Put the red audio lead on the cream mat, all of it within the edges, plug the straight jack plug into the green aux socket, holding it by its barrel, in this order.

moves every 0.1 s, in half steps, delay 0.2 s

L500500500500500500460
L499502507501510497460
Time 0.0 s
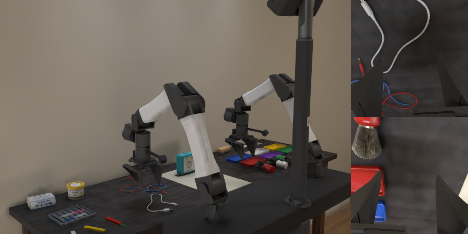C510 R585632707499600499427499432075 L475630606501600497424499435075

L498506516502526495460
L495508528503542492474
L489512541507554491500
L488512553509564490500
L487512556509568490500
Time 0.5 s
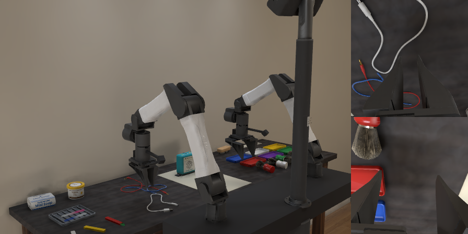C510 R585632707499600499427499432075 L474630608501600498419500441020

L485510556509570492500
L483508557509570492500
L481510558509572492500
L481510558511572491500
L482510555509572492500
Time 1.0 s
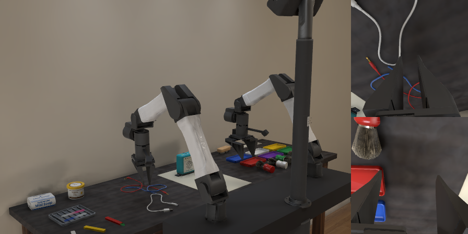C510 R585632707499600499427499432075 L470631617503600502405503470020

L483510553509570490500
L485510552509570490500
L486512554509568490500
L489514550509568490500
L490514552509568490500
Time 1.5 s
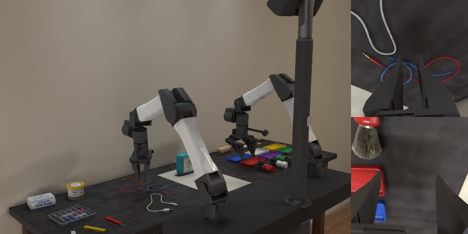C510 R585632707499600499427499432075 L465632627506600507401506508020

L491516551509568492500
L490520554509566492500
L488526555510566493500
L485532556513566495500
L480544554514566496500
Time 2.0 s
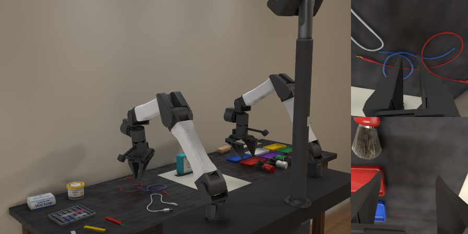C510 R585632707499600499427499432075 L461632636511599510409506541020

L476560545516562497500
L479554533515556500500
L487538521513548501500
L493522514513536501500
hold
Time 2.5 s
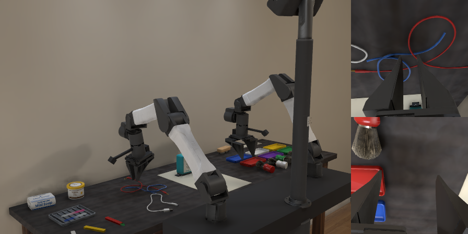C510 R585632707499600499427499432075 L457637643514598513426501568020

L497504508508516499500
hold
hold
L493500505
L494524502504508498500
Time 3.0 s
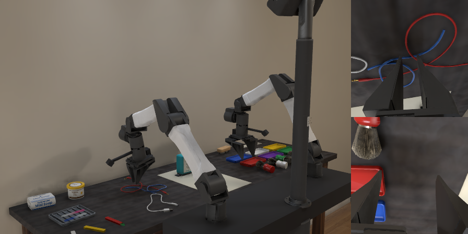C510 R585632707499600499427499432075 L457640644516598514435500576020

L497550499503514497500
L499564498502516495500
L502572495500516494500
L504572494
L504570494
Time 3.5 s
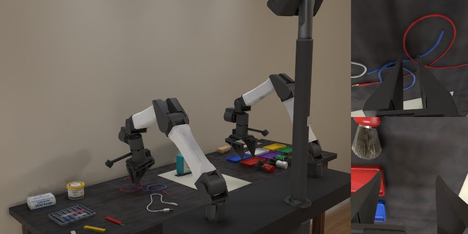C510 R585632707499600499427499432075 L457642644516598514439498579020

L506562493498506494500
L504556494
L502546495498502494500
hold
hold
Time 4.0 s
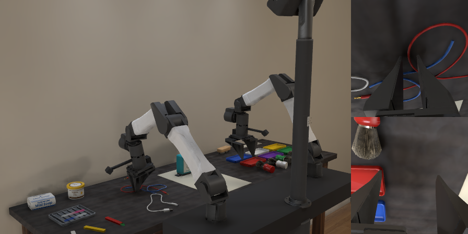C510 R585632707499600499427499432075 L457648644518598513442500582020

L504538494498502494480
hold
hold
hold
hold
hold
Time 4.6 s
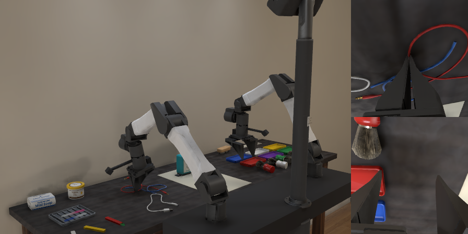C510 R585632707499600499427499432075 L457649643518598512442501582001

L487498516508494509500
L477462534518488521500
L470438543528484530500
L464416548536482539500
L468398548541482541500
L475388548545486540500
L473388555547488539500
L471394560548492536500
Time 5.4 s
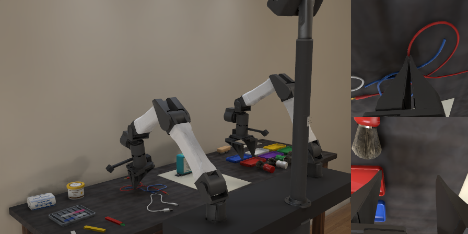C510 R585632707499600499427499432075 L456645645508598521438489577001

L464398569547494534500
L464404578546494532500
L461420588545496529500
L462434599542496528500
L463436603541498524500
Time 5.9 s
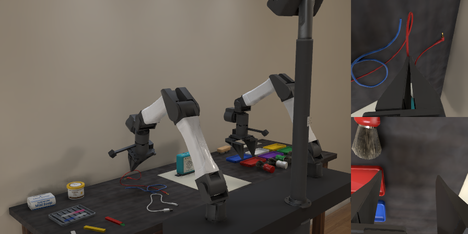C510 R585632707499600499427499432075 L452630653490590542439461569001

L463428607540498522500
L462416610540498522500
L464408609539498520500
L475412591531498517500
L490416569524500511500
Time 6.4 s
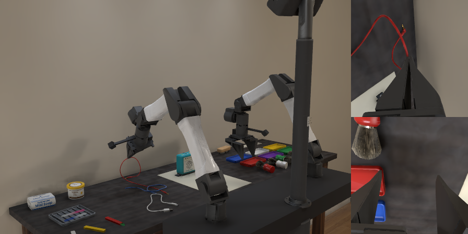C510 R585632707499600499427499432075 L447619667480578559445441559001

L500398550524500511500
L505376537524500511500
L508364529524498511500
L511356526524498511500
L513380525
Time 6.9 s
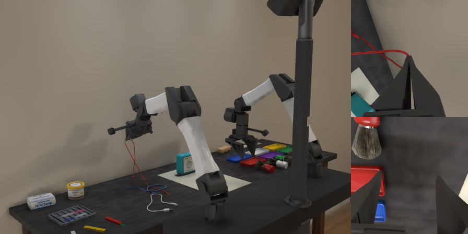C510 R585632707499600499427499432075 L445604678475566571451429549001

L514416522512498503500
L511434517
L509442511506498500500
L508446508504498500500
L508456508
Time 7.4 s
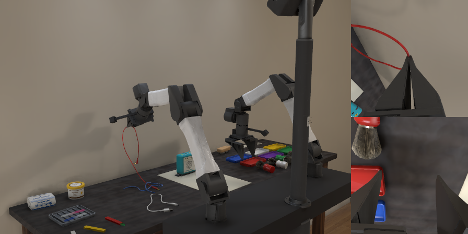C510 R585632707499600499427499432075 L446590684473558577454422543001

L508460509502500499500
L507462512503500501500
L507478510
hold
L506522504494498496500
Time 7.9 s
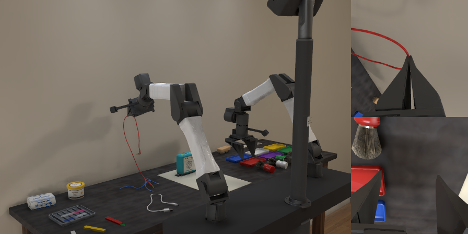C510 R585632707499600499427499432075 L446579686472554580455419539001

hold
hold
hold
hold
hold
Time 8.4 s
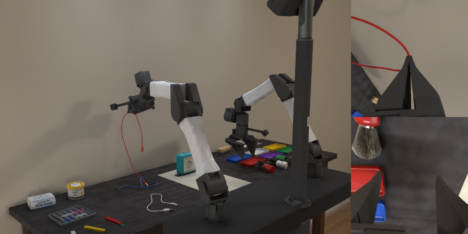C510 R585632707499600499427499432075 L447576686472553580456419538001

hold
hold
hold
hold
hold
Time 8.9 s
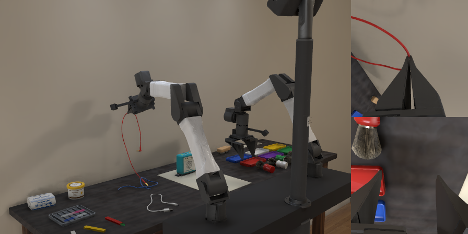C510 R585632707499600499427499432075 L447576686472553580456419538001

hold
hold
hold
hold
hold
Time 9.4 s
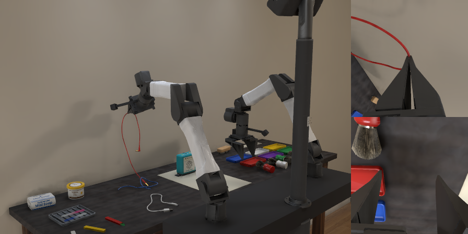C510 R585632707499600499427499432075 L447576686472553580456419538001

hold
hold
hold
hold
hold
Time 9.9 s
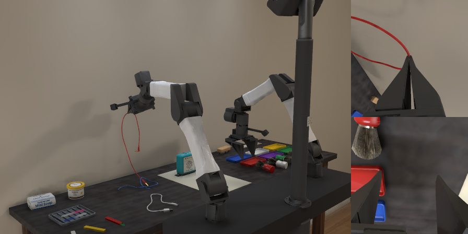C510 R585632707499600499427499432075 L447576686472553580456419538001

hold
hold
hold
L514494492501496497500
L529470481507496495500
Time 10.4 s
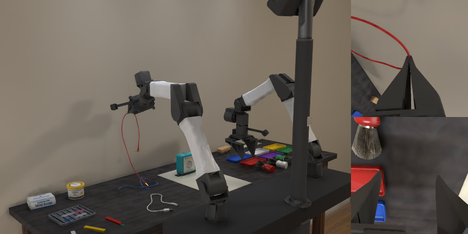C510 R585632707499600499427499432075 L447576686472553580456419538001

L550468468505498491500
L568470456503502486500
L582458443500502485500
L588456430497502482500
L596464418490502481500
L597474407482500479500
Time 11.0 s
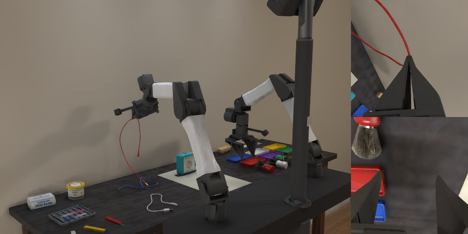C510 R585632707499600499427499432075 L452577682475555580452421539001

L600470408481500480500
L597458411481500482500
L591450418482500484500
L580444427482498484500
L562450446483498485500
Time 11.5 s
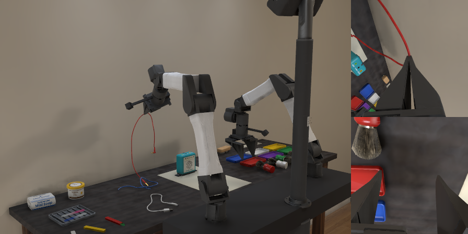C510 R585632707499600499427499432075 L467571670481561577446428544001

L546456465484498487500
L537464475
L533484480
L528500488485498491500
L520506491488498492500
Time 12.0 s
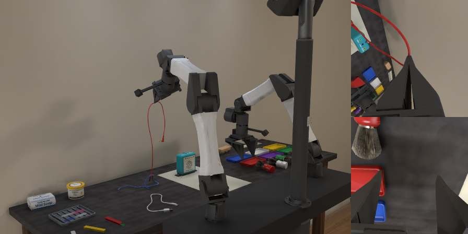C510 R585632707499600499427499432075 L477561663486566574443434548000

L514506492
hold
hold
hold
L503510501
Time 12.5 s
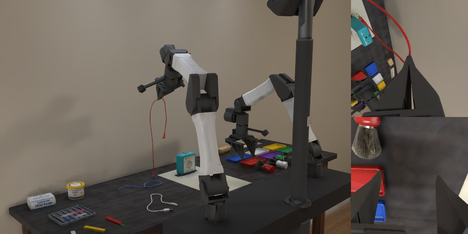C510 R585632707499600499427499432075 L480558661488569571441437551000

hold
hold
hold
hold
hold
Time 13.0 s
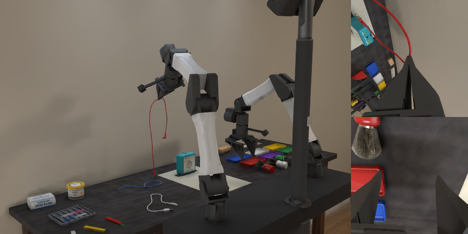C510 R585632707499600499427499432075 L481558661488569571441438551000

hold
hold
hold
hold
hold
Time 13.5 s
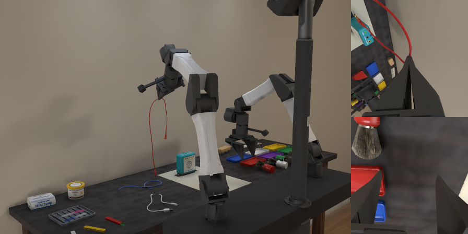C510 R585632707499600499427499432075 L481558661488569571441438551000

L514492492503494497500
L528482484508490494500
L546480474510488487500
L563484465508490483500
L573476458509492481500
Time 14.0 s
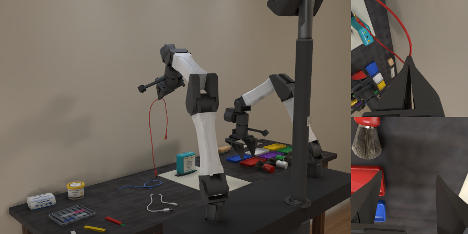C510 R585632707499600499427499432075 L481558661488569572440438550000

L577468452509492481500
L581472440504492483500
L585486429497492482500
L595496421492494482500
L603504415487494479500
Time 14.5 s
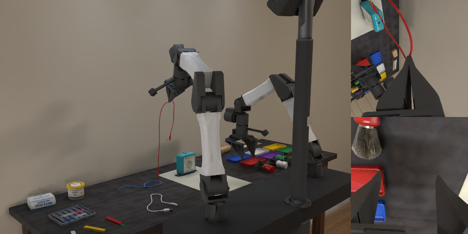C510 R585632707499600499427499432075 L491558655492570571433443548000

L608506417489494479500
L612502426491496478500
L613502439492496477500
L615506458492496475500
L616520501492498477500
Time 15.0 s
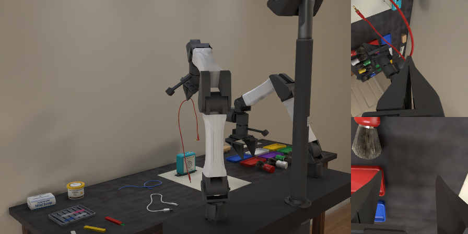C510 R585632707499600499427499432075 L511557644501571570428452550000

L613538541492500477500
L605550573492500482500
L592562600494498485500
L580562616499498487500
L569552623
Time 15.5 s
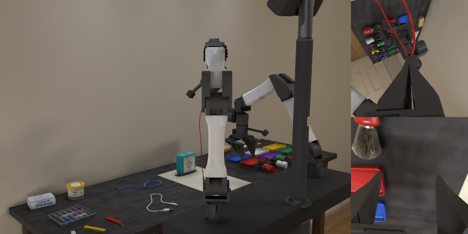C510 R585632707499600499427499432075 L530557641513572568425461554000

L559540623514496492500
L550536629518496492500
L545542631521496493500
L536548630
L531552624518498497500
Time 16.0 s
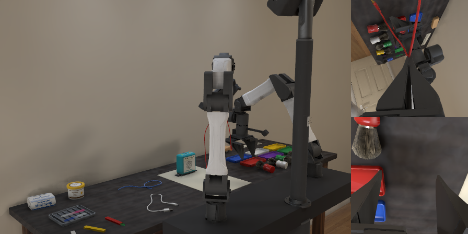C510 R585632707499600499427499432075 L545571660518575563424470558000

L528550616518498497500
L526544606
L523540601
L523534595
L521532585
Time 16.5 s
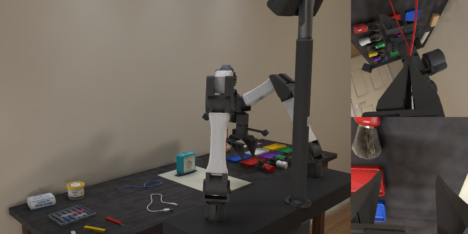C510 R585632707499600499427499432075 L550584677519572566423469556000

L517536567506498500500
L515538550502498499500
L513534542
L513528536
L511518530
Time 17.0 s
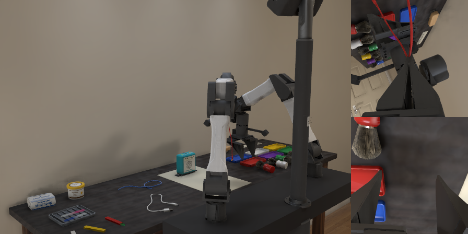C510 R585632707499600499427499432075 L552591689520571568423468556000

hold
hold
L508500514
hold
hold
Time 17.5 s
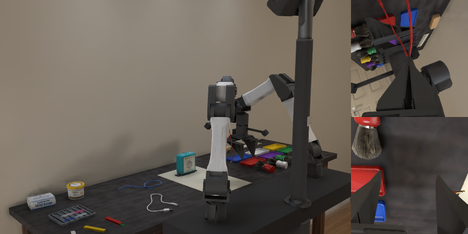C510 R585632707499600499427499432075 L553594692519571568423468556000

hold
hold
hold
hold
hold
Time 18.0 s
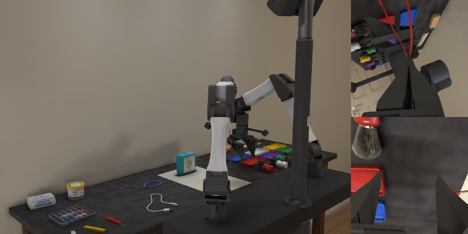C510 R585632707499600499427499432075 L553594692520571568423468556000

hold
hold
hold
hold
hold
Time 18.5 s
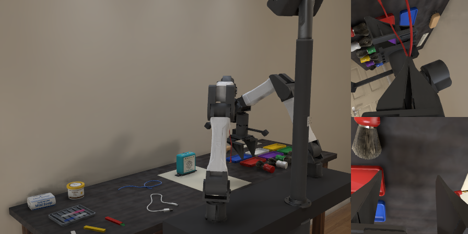C510 R585632707499600499427499432075 L553594692520571568423468556000

hold
hold
hold
hold
hold
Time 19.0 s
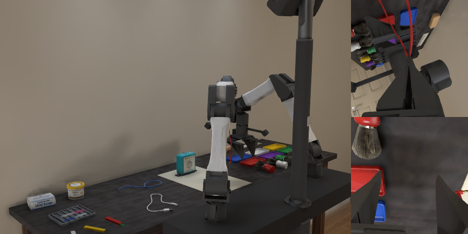C510 R585632707499600499427499432075 L553594692520571568423468556000

hold
hold
hold
hold
hold
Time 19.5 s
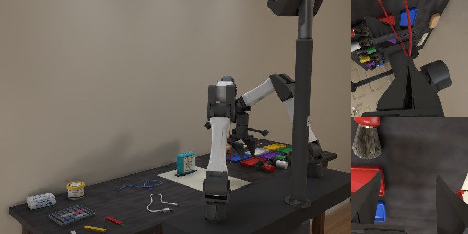C510 R585632707499600499427499432075 L553594692520571568423468556000

hold
hold
hold
hold
hold
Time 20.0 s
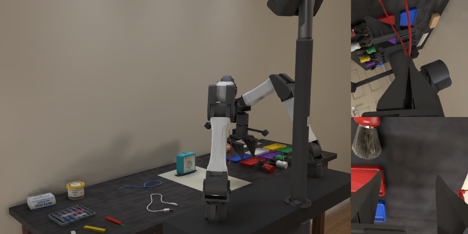C510 R585632707499600499427499432075 L553594692519571568423468556000

hold
hold
hold
hold
hold
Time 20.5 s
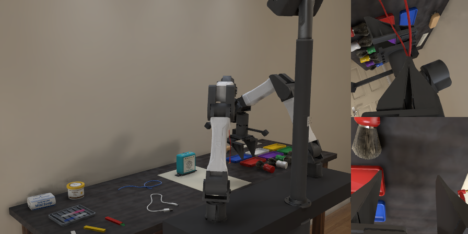C510 R585632707499600499427499432075 L553594692519571568423468555000

hold
hold
hold
hold
hold
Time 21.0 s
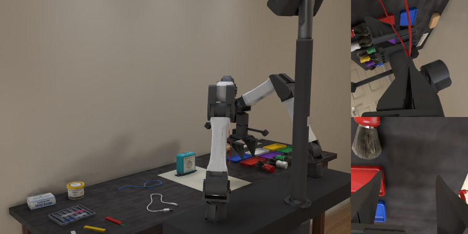C510 R585632707499600499427499432075 L553594692519571568423468555000

hold
hold
hold
hold
hold
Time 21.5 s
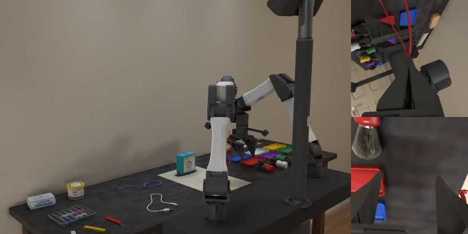C510 R585632707499600499427499432075 L553594692519571568423468555000

hold
hold
hold
L486494513505490491500
L464486513508482483500
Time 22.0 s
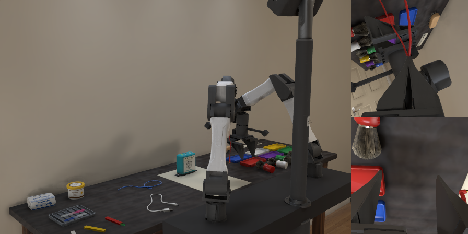C510 R585632707499600499427499432075 L553594692519571568423468555000

L435492517509472485500
L415506519508468488500
L396534520501466493500
L392556522500468496500
L397562520500474500500
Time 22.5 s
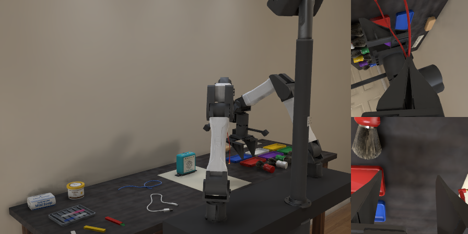C510 R585632707499600499427499432075 L548597694517570569418471549000

L406576514500482504500
L426602499493490503500
L446628486486498502500
L459644470479502502500
L469650457473504503500
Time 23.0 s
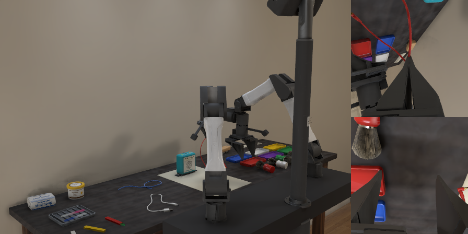C510 R585632707499600499427499432075 L530607695507572569411473538000

L477652436465504500500
L482648421458504498500
L485626419456504499500
L487602427458502498500
L489586433458502498500
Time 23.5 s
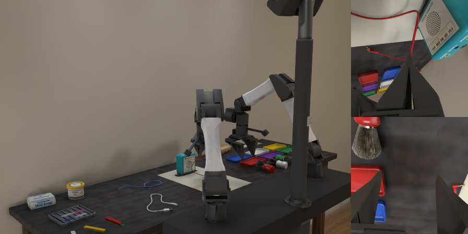C510 R585632707499600499427499432075 L524628687505582557411477540000

L492578434457502496500
L492570440459502496500
L492558451464502496500
L493544468470502495500
L494532481
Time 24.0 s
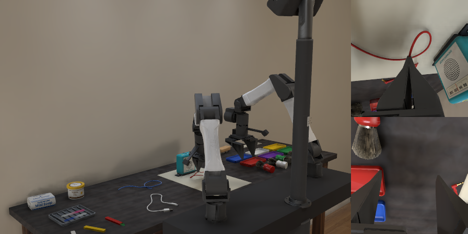C510 R585632707499600499427499432075 L522641677505592540411486544000

hold
L496520491
hold
hold
hold
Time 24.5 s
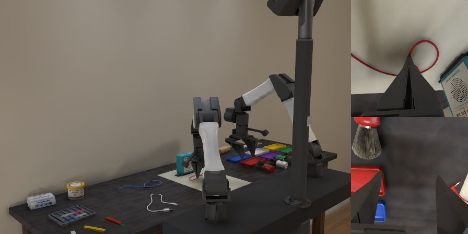C510 R585632707499600499427499432075 L521645674506595530411491545000

hold
L497516497495502498500
hold
hold
hold
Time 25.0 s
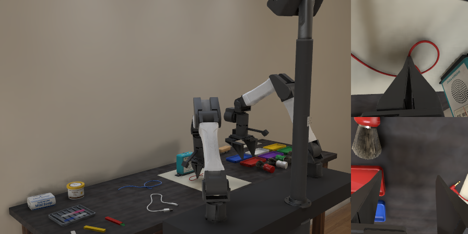C510 R585632707499600499427499432075 L521645674506595529411492545000

hold
hold
hold
hold
hold
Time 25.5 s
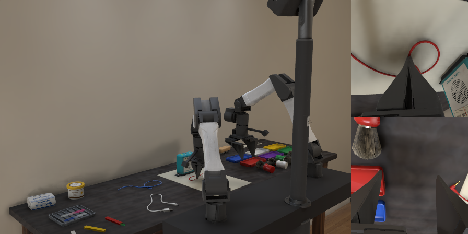C510 R585632707499600499427499432075 L521645674506596529411492545000

hold
hold
hold
hold
L497514497
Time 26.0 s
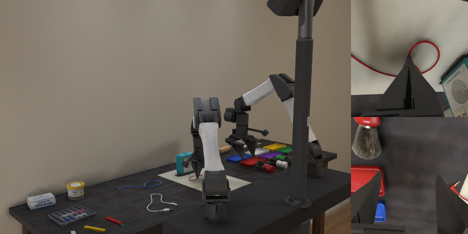C510 R585632707499600499427499432075 L521645674506596529411492545000

hold
hold
hold
hold
hold
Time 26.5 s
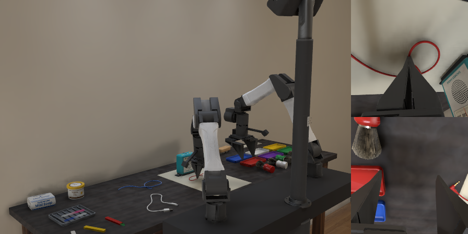C510 R585632707499600499427499432075 L521645674506596529411492545000

hold
hold
hold
hold
hold
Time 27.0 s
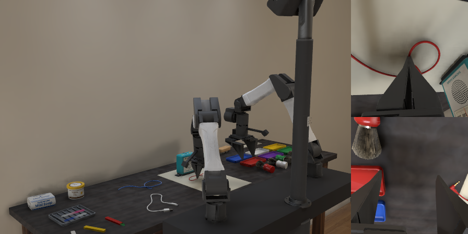C510 R585632707499600499427499432075 L521645674506596529411492546000

hold
hold
hold
hold
hold
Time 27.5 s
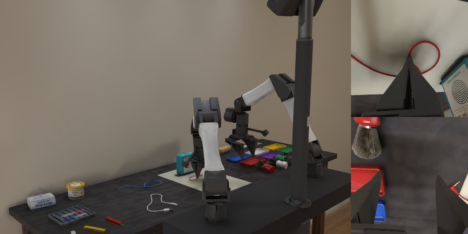C510 R585632707499600499427499432075 L521645674506596529411492546000

hold
hold
hold
hold
hold
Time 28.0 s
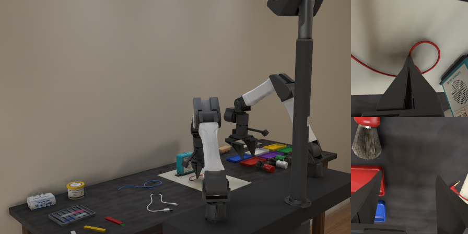C510 R585632707499600499427499432075 L521645674506596529411492546000

hold
hold
hold
hold
hold
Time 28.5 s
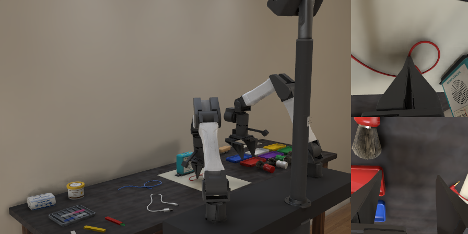C510 R585632707499600499427499432075 L521645674506596529411492546000

hold
hold
hold
hold
hold
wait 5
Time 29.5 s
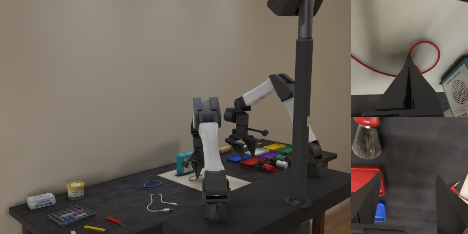C510 R585632707499600499427499432075 L521645674506596529411492546000

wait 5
R500500500500500500460 L499518487490502498540
R500500500500500500460 L500512478488502498540
R499500503501496502460 L498472479490502498539
R493502503501492502469 L491426484497500497500
R470506502503478507500 L479390492503490497500
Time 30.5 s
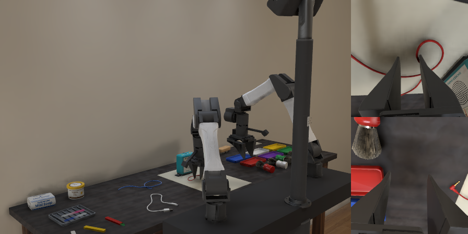C510 R585632707499600499427499432040 L521646673506596527411493546038

R442510501503462512500 L462364497512476497500
R419512498505450517500 L437366490513462499500
R400510495506440519500 L414382478512450502500
R391510494509438520500 L400410475512442502500
R396508494509438520500 L391440472510438502500
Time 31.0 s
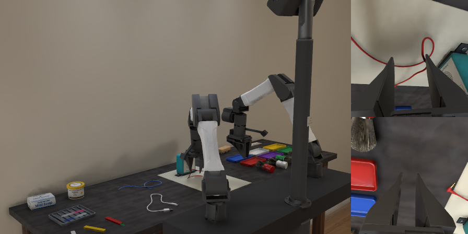C510 R581632706496600500436498423020 L517635671505596527408494539044

R398506495509438520500 L391460468507436501500
R399506497509438520500 L394468460504436500500
R395508499509438522500 L397466457503436501500
R395516499512438523500 L397464457503436501500
R406534494509438520500 L399484456498436501500
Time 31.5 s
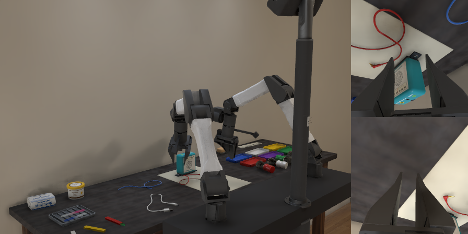C510 R565632704487599502465497406020 L499628666496595530400493507044

R423552487507442517500 L400510453493436499500
R448562485505450511500 L401522455492436497500
R470564486500460506500 L399532462495436498500
R486554488499470503500 L397544472497436499500
L397556483500436500500
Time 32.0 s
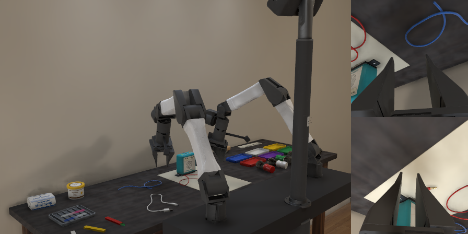C510 R552636702477597501494500400020 L481627659487596526404494472044

L403566496503438503500
R499526492 L412574507508442503500
L435578506506452504500
L461578501501464502500
L478562500
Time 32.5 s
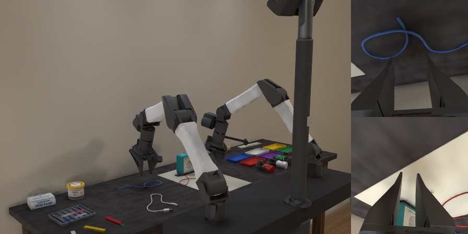C510 R551640702476597500503501400020 L465636655480596519418495443044

L489546500
L494532500498490501500
hold
hold
L502536506500498500500
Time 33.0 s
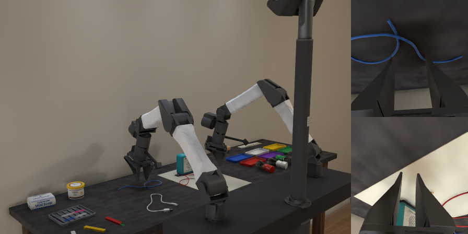C510 R551640702476597500503501400020 L462642655478596518425495434044

L508546514503500497500
L511556515
L513564510
L516570502
L517568499
L517562499
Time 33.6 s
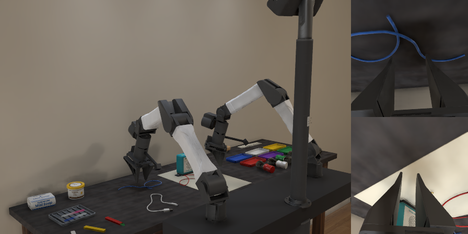C510 R551640702476597500503501400020 L462643657477595521425496434044

L515554500
L513546501498500496500
hold
hold
L512534502498500494462
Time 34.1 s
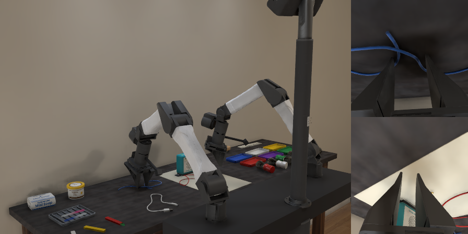C510 R551640702476597500503501400020 L463649656478595520425496434044

hold
hold
hold
hold
hold
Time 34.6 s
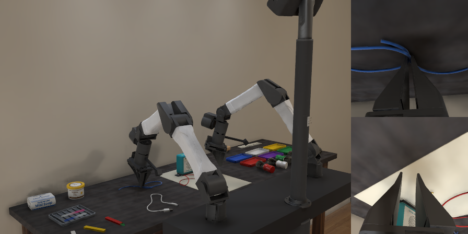C510 R551640702476597500503501400020 L462649656477595520425496434004

L513534501498500494497
hold
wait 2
L507502501504508498500
L503474501507514501509
L507466491507520501500
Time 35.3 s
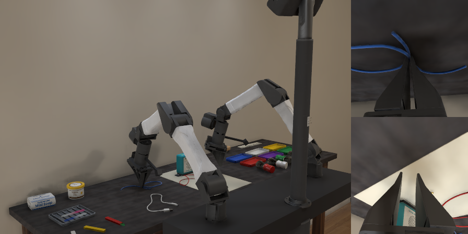C510 R551640702476597500503501400020 L462649656477595520425496434002

L510462478507524501506
L520464465504526500500
L523468462504526498500
L519472464504524500500
L516478467504520500500
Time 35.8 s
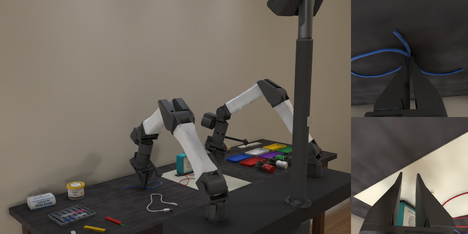C510 R551640702476597500503501400020 L465648652481596521420497440003

L512482471504516500500
L508482477506512500500
L502480488507510501500
hold
hold
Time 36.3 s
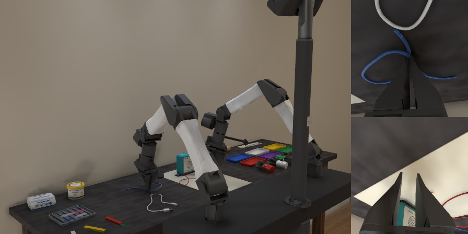C510 R551640702476597500503501400020 L470649644485597520415497448003

hold
hold
L494480507508502503527
L495480504507502501500
L499482498504502500500
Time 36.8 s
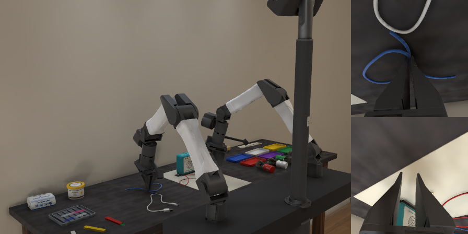C510 R551640702476597500503501400020 L470648644485597520414497449003

L505476491501502497500
L507452495499506498500
L511424500499510498500
L518402512504524498500
L521384530511540500500
L531380552518552501500
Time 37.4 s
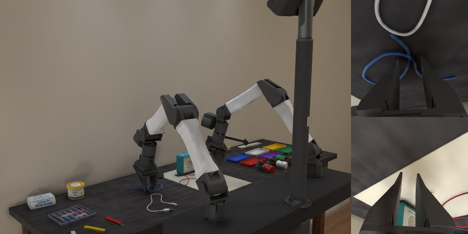C510 R551640702476597500503501400020 L471648642486597518413497450030

L551394563520562500500
L569434566514568496500
L583474563508570492500
L589494560505570491500
L588502558503570492500
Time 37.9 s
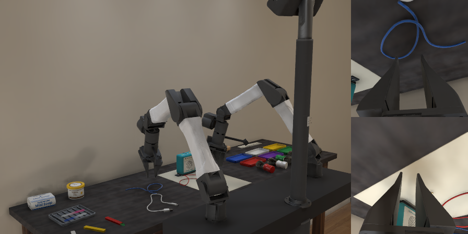C510 R551640702476597500503501400020 L475634649490596526404499471030

L584508560504568494500
L583510558504568494500
L581510559504566494500
L577508563507566495500
L575512568509566496500
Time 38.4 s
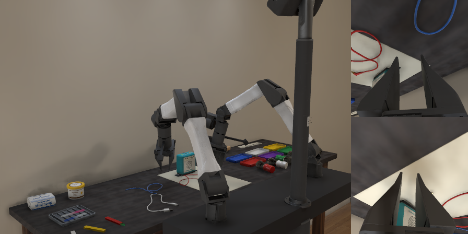C510 R551640702476597500503501400020 L488632660503595532400500507030

L573520571509566496500
L570538573512566497500
L565550570514562498500
L553560554512552497500
L541564535506542498500
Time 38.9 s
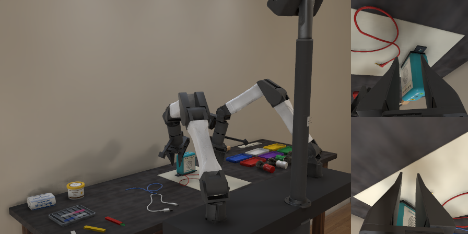C510 R551640702476597500504501400020 L500632673514592535409499541030

L525550528
hold
L508514523508512499500
hold
hold
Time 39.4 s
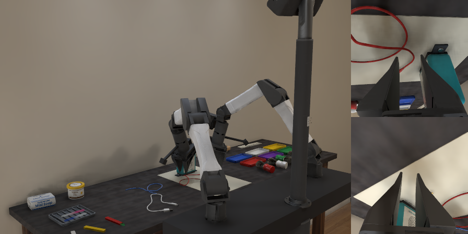C510 R551640702476597500504501400020 L507640677523592532419499559030

L514510529509502496500
L523518534508498494500
L530534531
L535552522502498495500
L532564515
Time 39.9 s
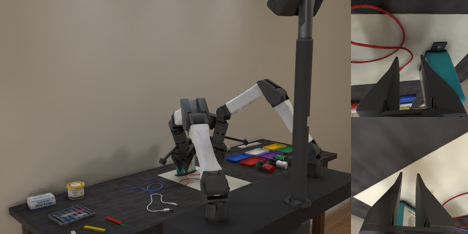C510 R551640702476597500504501400020 L507640679523591534420498560030

L523568508497498497500
L514570498
L508566494
L507562491493498499500
L505556491493498499500
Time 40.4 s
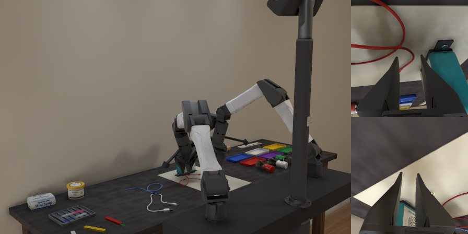C510 R551640702476597500504501400020 L510644682524590536420497560030

hold
hold
L505538491
hold
L506534493
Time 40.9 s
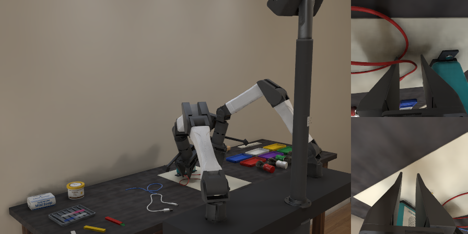C510 R551640702476597500504501400020 L510648682524590536420497560030

L507520495497502497500
L508504499499504498500
L508490499502502499500
L507484497504498500500
L509506490500498500500
L510532483496498500500
L509538481493498499500
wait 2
L510518487492502497500
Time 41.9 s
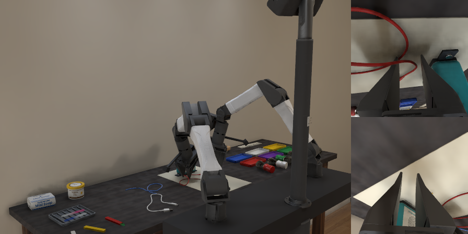C510 R551640702476597500504501400020 L511648681523590537420496560030

L511498491492506497500
L508478494497502499500
L507462495501498502500
L507464497503498503500
L506472498
L508498492499498503500
L507524486494498502500
L505534487494498500500
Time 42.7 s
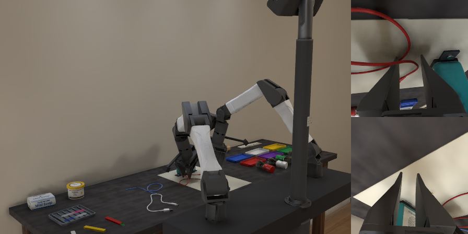C510 R551640702476597500504501400020 L511648681523590536420497560030

L507538486
hold
L505538487
hold
hold
L505538487494498500470
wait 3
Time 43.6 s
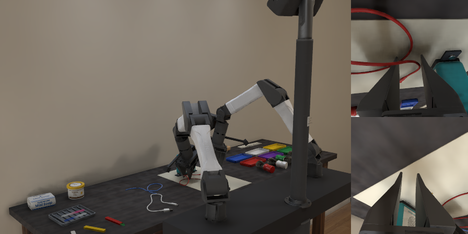C510 R551640702476597500504501400020 L512648680524590535420498560020

hold
hold
hold
hold
L499502509504492505500
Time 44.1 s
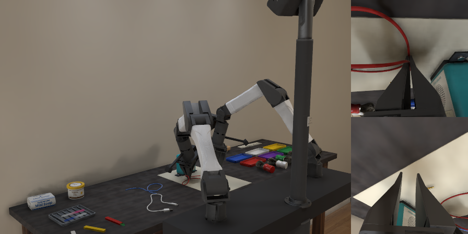C510 R551640701476597500504501400020 L513648678525591534420500559002

L510476518506486504500
L521478528509482505500
L530488540509480505500
L543492549510482504500
L550496557512484503500
L548500558512484503500
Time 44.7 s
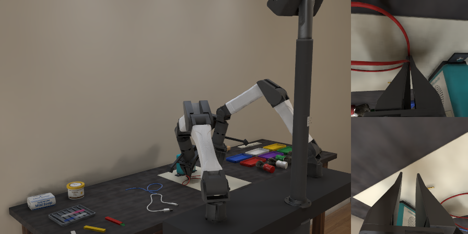C510 R551640701476597500504501400020 L514648679523591535416500555001

L541510556512484503500
L531520543
L522526532
hold
L514516522
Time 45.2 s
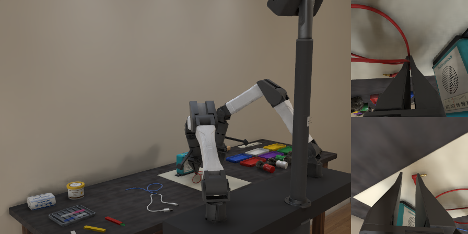C510 R552640702477597500503501400020 L522646686520589541413496550001

R497520488496496500500
L513510516504498500500
hold
R500520485
hold
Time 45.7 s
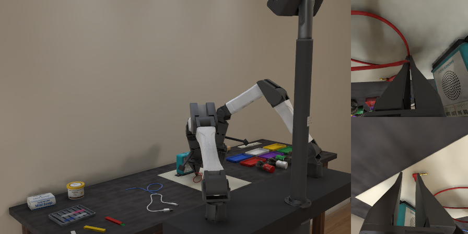C510 R552640702476597501503502400019 L523647688518589541412496547001

L513508514
L502494510508504499500
L491482504510508498500
L486480497
L484478494
L489474494
hold
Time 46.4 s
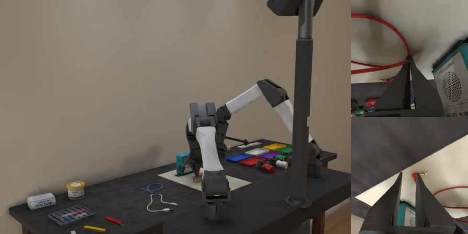C510 R552640702476597501503502400020 L522648687518589542412496547001

hold
hold
R510518478491502495503 L495476504506502498525
R518516471489510489500 L498478501
R521506463486524482500 L501482493501502497500
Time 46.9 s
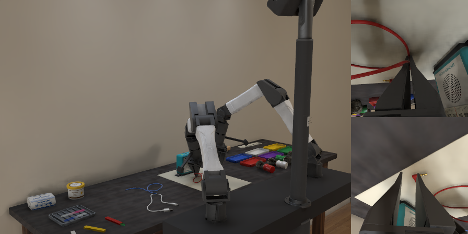C510 R551640702476597500503501400020 L521648686520588542413496549001

R522492454482538477500 L505480485497502497500
R514482442476550473500 L507462480493500499500
R501472436472556475500 L510436472488498498500
R495468432472560475500 L511402465487496499500
R500472428469560474500 L507370466487498501500
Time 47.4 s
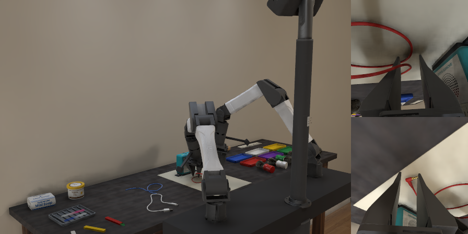C510 R553639698481598497493496400023 L521648686520588543413495549026

R503476425469560472500 L503346488498506501500
R503478425469560472500 L498334505507518501500
R499478426469560472500 L482322508519524503500
R496484424469558472500 L464316507530530505500
R495490417466558471500 L430342484533534506500
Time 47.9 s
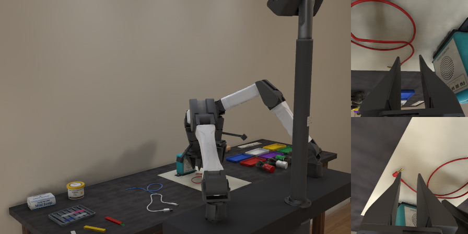C510 R551633691488599491466487407023 L521639682520592534413501549026

R495498415465556469500 L405358460531536506500
R489490422467558473500 L380394423518536507500
R479484431470560476500 L371450396502536506500
R472482434471560478500 L376486387493536505500
R467486433471560478500 L391498386490538502500
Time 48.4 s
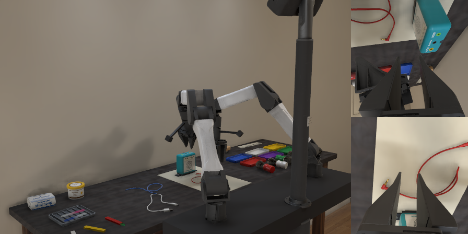C510 R550629680496598479435481426023 L509611680521587545421488561026

R465492432471560478500 L398476393496538502500
R463498433471558478500 L397452411506534504500
R460506437471558478500 L398460443510530504500
R455512441472558479500 L403490476510524502500
R452508442471560484500 L429512511507522506500
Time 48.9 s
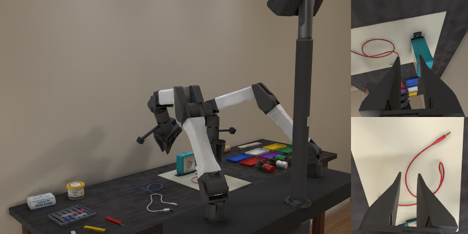C510 R546626672497595468415480452023 L485613662524590537430490571026

R448500444473560488500 L455530538505520507500
R446498445474560489500 L485546537500518504500
R450500443473558488500 L507544521
R451502445473558488500
R452504449472558490500 L509508507498506501500
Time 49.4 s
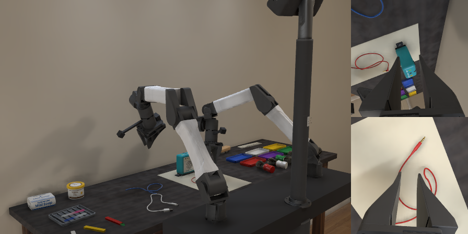C510 R540627664494590457403484481023 L470612662523589540438482576026

R458510453475554491500
R464514457477550492500
R471528458482540493500
R478538457484530494500
R484540461488518497500
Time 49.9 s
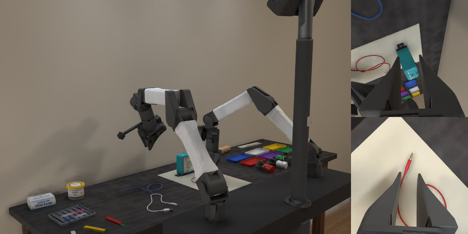C510 R536632656491585448401495509023 L471615662525590537440485578026

R487534469490512498500
R488524477
hold
hold
R499514487
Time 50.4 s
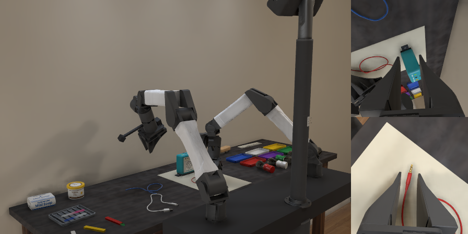C510 R535639651488582444403501523023 L471614663524589538440483578026

R500512489495504498500
R492508501495514504500 L503506503
R484504513498524510500
R489508515498528510500
R493508514498526510500
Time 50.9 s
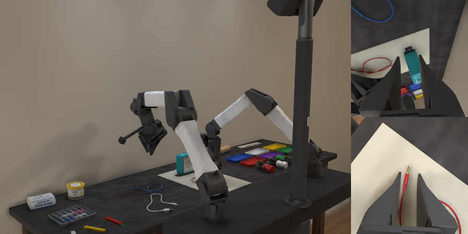C510 R534640651486582445403501525023 L471614663525589538440484578026

R493512514498518510500
R494522511497512508500
R494524507496506506500
R496524502
R498524501
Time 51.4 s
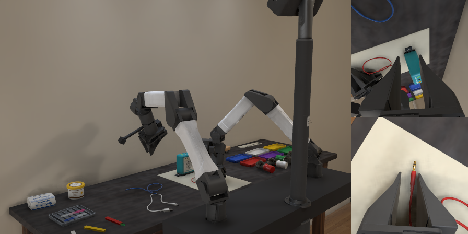C510 R536646652482582446406502534023 L471614663525589538440484578026

hold
hold
R500522500498502501477
hold
R502522499
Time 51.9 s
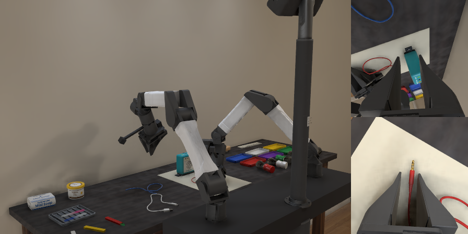C510 R535646652480581445406501535023 L471614663525589538440484578026

hold
hold
hold
R507496506512496497500 L503506503501504502522
R505470517526488500500
R502444525542482502500
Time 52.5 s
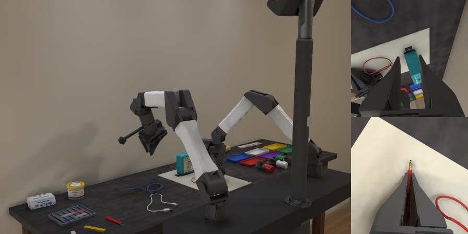C510 R534646652478581445406498535005 L471614663525589538440484578026

R498420536557478506500
R489398540566474511500
R481388536568474517500
R479392537567474515500 L502504506501502502500
R481404536567476511500
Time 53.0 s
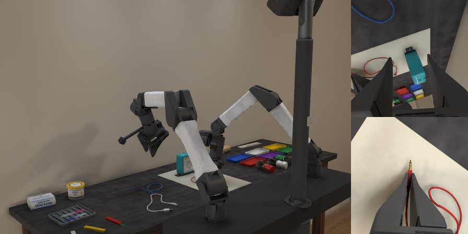C510 R534639655481590460404491527005 L471615662525589537440484578048

R479416537569476508500
R475422539568478506500
R471436538566476502500
R464448539567476500500
R460450539567476500500
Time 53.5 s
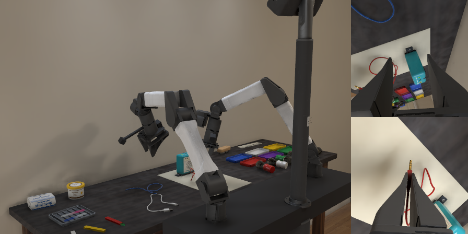C510 R528626659477597490403478508005 L471615662525589537440484578048

R455458538566478498500
R457468538565478494500
R455480538565478490500
R454484541565478490500
R451482544566478492500
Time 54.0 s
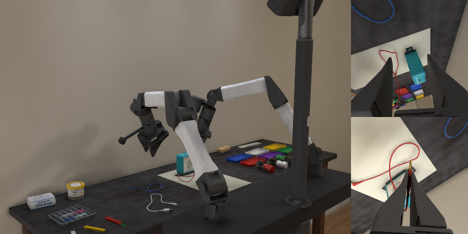C510 R518614664470593521405472488005 L471615662525589537440484578048

R442476548566478496500
R434472554567480500500
R429472558568480502500
R428474561569478503500
R433474563569478503500
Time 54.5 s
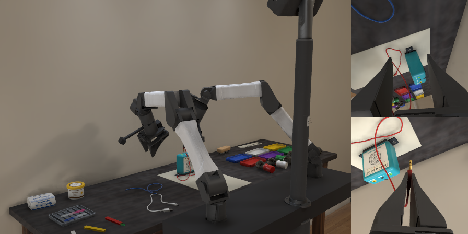C510 R508608669465581546408478469005 L471615662525589537440484578048

R439470567569478503500
R450470571564480503500
R465480576557482502500
R487498582543484499500
R504496587531486502500
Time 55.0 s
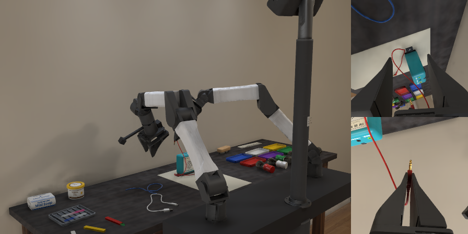C510 R498603679456561566413489452005 L471615662525589537440484578048

R523478590
R537458593514496513500
R536456574509498516500
R527472549506498515500
R514508522503496507500
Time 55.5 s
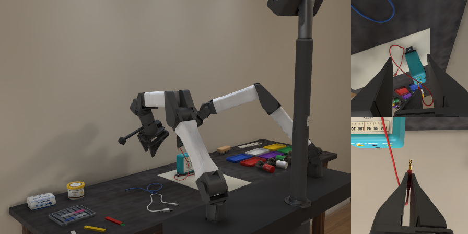C510 R504613692458556571415503447005 L471615662525589537440484578048

R506542508500494500500
R503546501498494496500
R497532499
hold
hold
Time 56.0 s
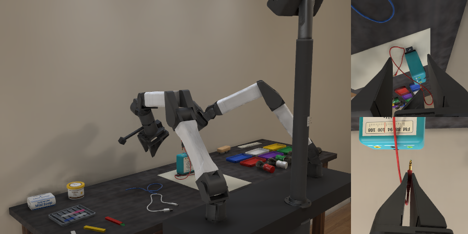C510 R508615696457554572415503447005 L471615662525589537440484578048

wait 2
R502512504500506496500
R503504507500512496500
R505506511500516494500
R504510514500518494500
R507526512501516491500
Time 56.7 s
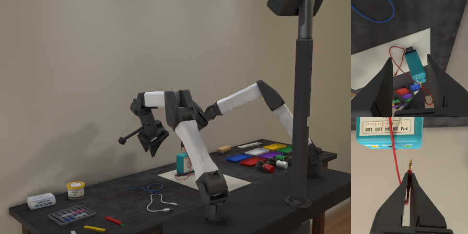C510 R507615696456554572415502447005 L471615662525589537440484578048

R510544509499514487500
R511550506498510486500
hold
hold
hold
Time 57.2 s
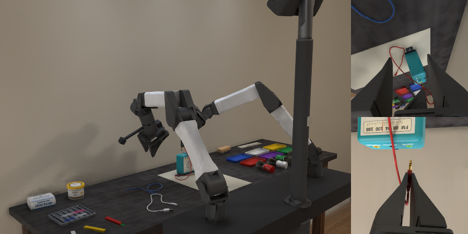C510 R507616697462555574412503452005 L471615662525589537440484578048

hold
R498502505
R497490503503500501500
R494478500503496503500
R492474501505494502500
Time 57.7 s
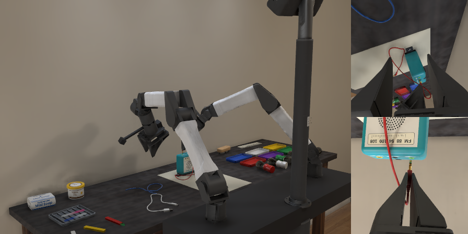C510 R508619697464557574412506453005 L471615662525589537440484578048

R491476504507494501500
R493498503506494498500
R494520502505496496500
R494530502502496495500
R496536502501498493500
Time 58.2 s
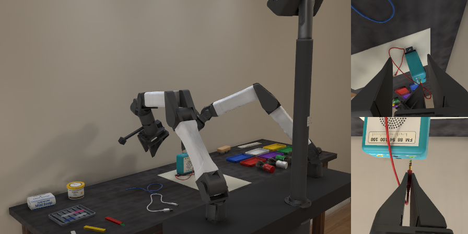C510 R508618697464557574413507451005 L471615662525589537440484578048

R499538503
hold
hold
hold
R494510502501500502500
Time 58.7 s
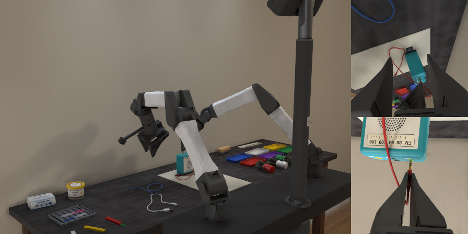C510 R507620698464557574413508451005 L471615662525589537440484578048

R487494505502500506500
R482486510502502510500
hold
R496518502499500498500
R512550493495498487500
R516558491494498485500
hold
R516556491494498485500
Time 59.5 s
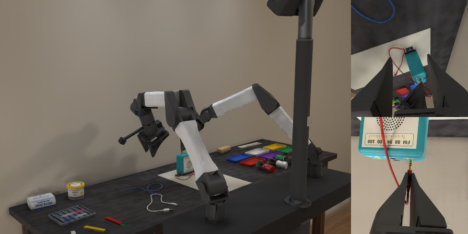C510 R507619698463556574413507451005 L471615662525589537440484578048

R514554492
R514552492494498485504
R521552493493504483500
R527558493491510478500
R542580487485512469500
R556606478481510460500
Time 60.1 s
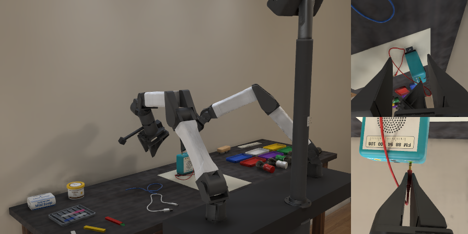C510 R507620698464557574413508451006 L471615662525589537440484578048

R573632471478508453500
R587658463474506444500
R601676457471502436500
R618690450468498429500
R633708444465496422500
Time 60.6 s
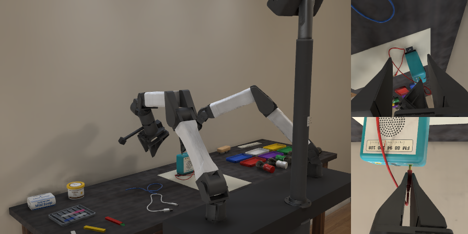C510 R507622698469559574411508456006 L471615662525589537440484578048

R644722439460494417500
R645726438
R642718440
R624686445465492428500
R605654451470492439500
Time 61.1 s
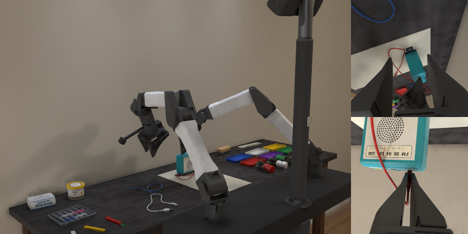C510 R508624698471560575410509458006 L471615662525589537440484578048

R585622460477494451500
R565592468482494462500
R545560479486496473500
R528530488491496484500
R509500496498496494500
R494474500502498504500
R490468502502498506500
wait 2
R496484500501498502524
R502494495500500500500
R516484482501504497500
R533470466502506495500
R547448447501508493500
R553422430
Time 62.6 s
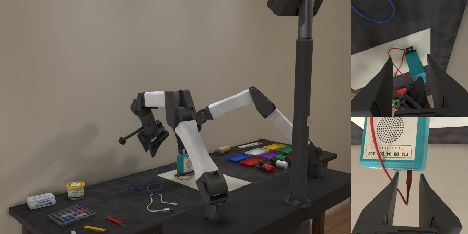C510 R507623698470559575409507458030 L471615662525589537440484578048

R546386418504504500500
R532360421506502508500
R524364433505502513500
R516378450506504515500 L500502504
R510406472505504513500
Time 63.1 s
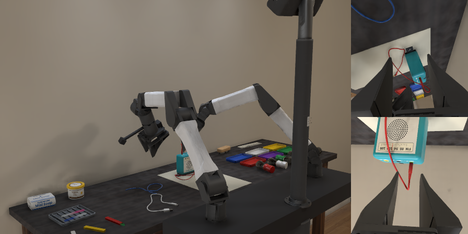C510 R512616686473560575410511458030 L471615663525589537440484578048

hold
hold
hold
R507462501
hold
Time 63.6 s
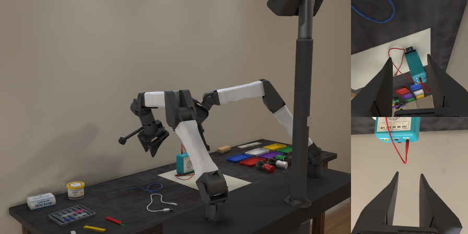C510 R513605680470559575410508458030 L471615663525589537440484578048

hold
hold
hold
hold
hold
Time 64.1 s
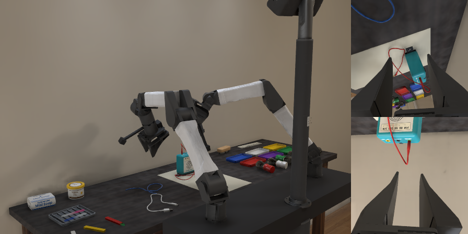C510 R514605680471559575410509458030 L471615663525589537440484578048

hold
hold
hold
hold
hold
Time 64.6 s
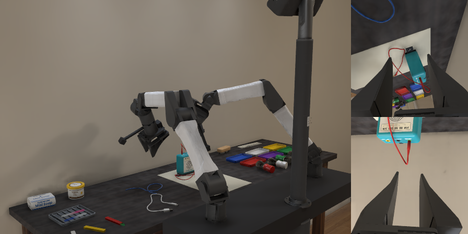C510 R514605680471559575410509458030 L471615663525589537440484578048

done
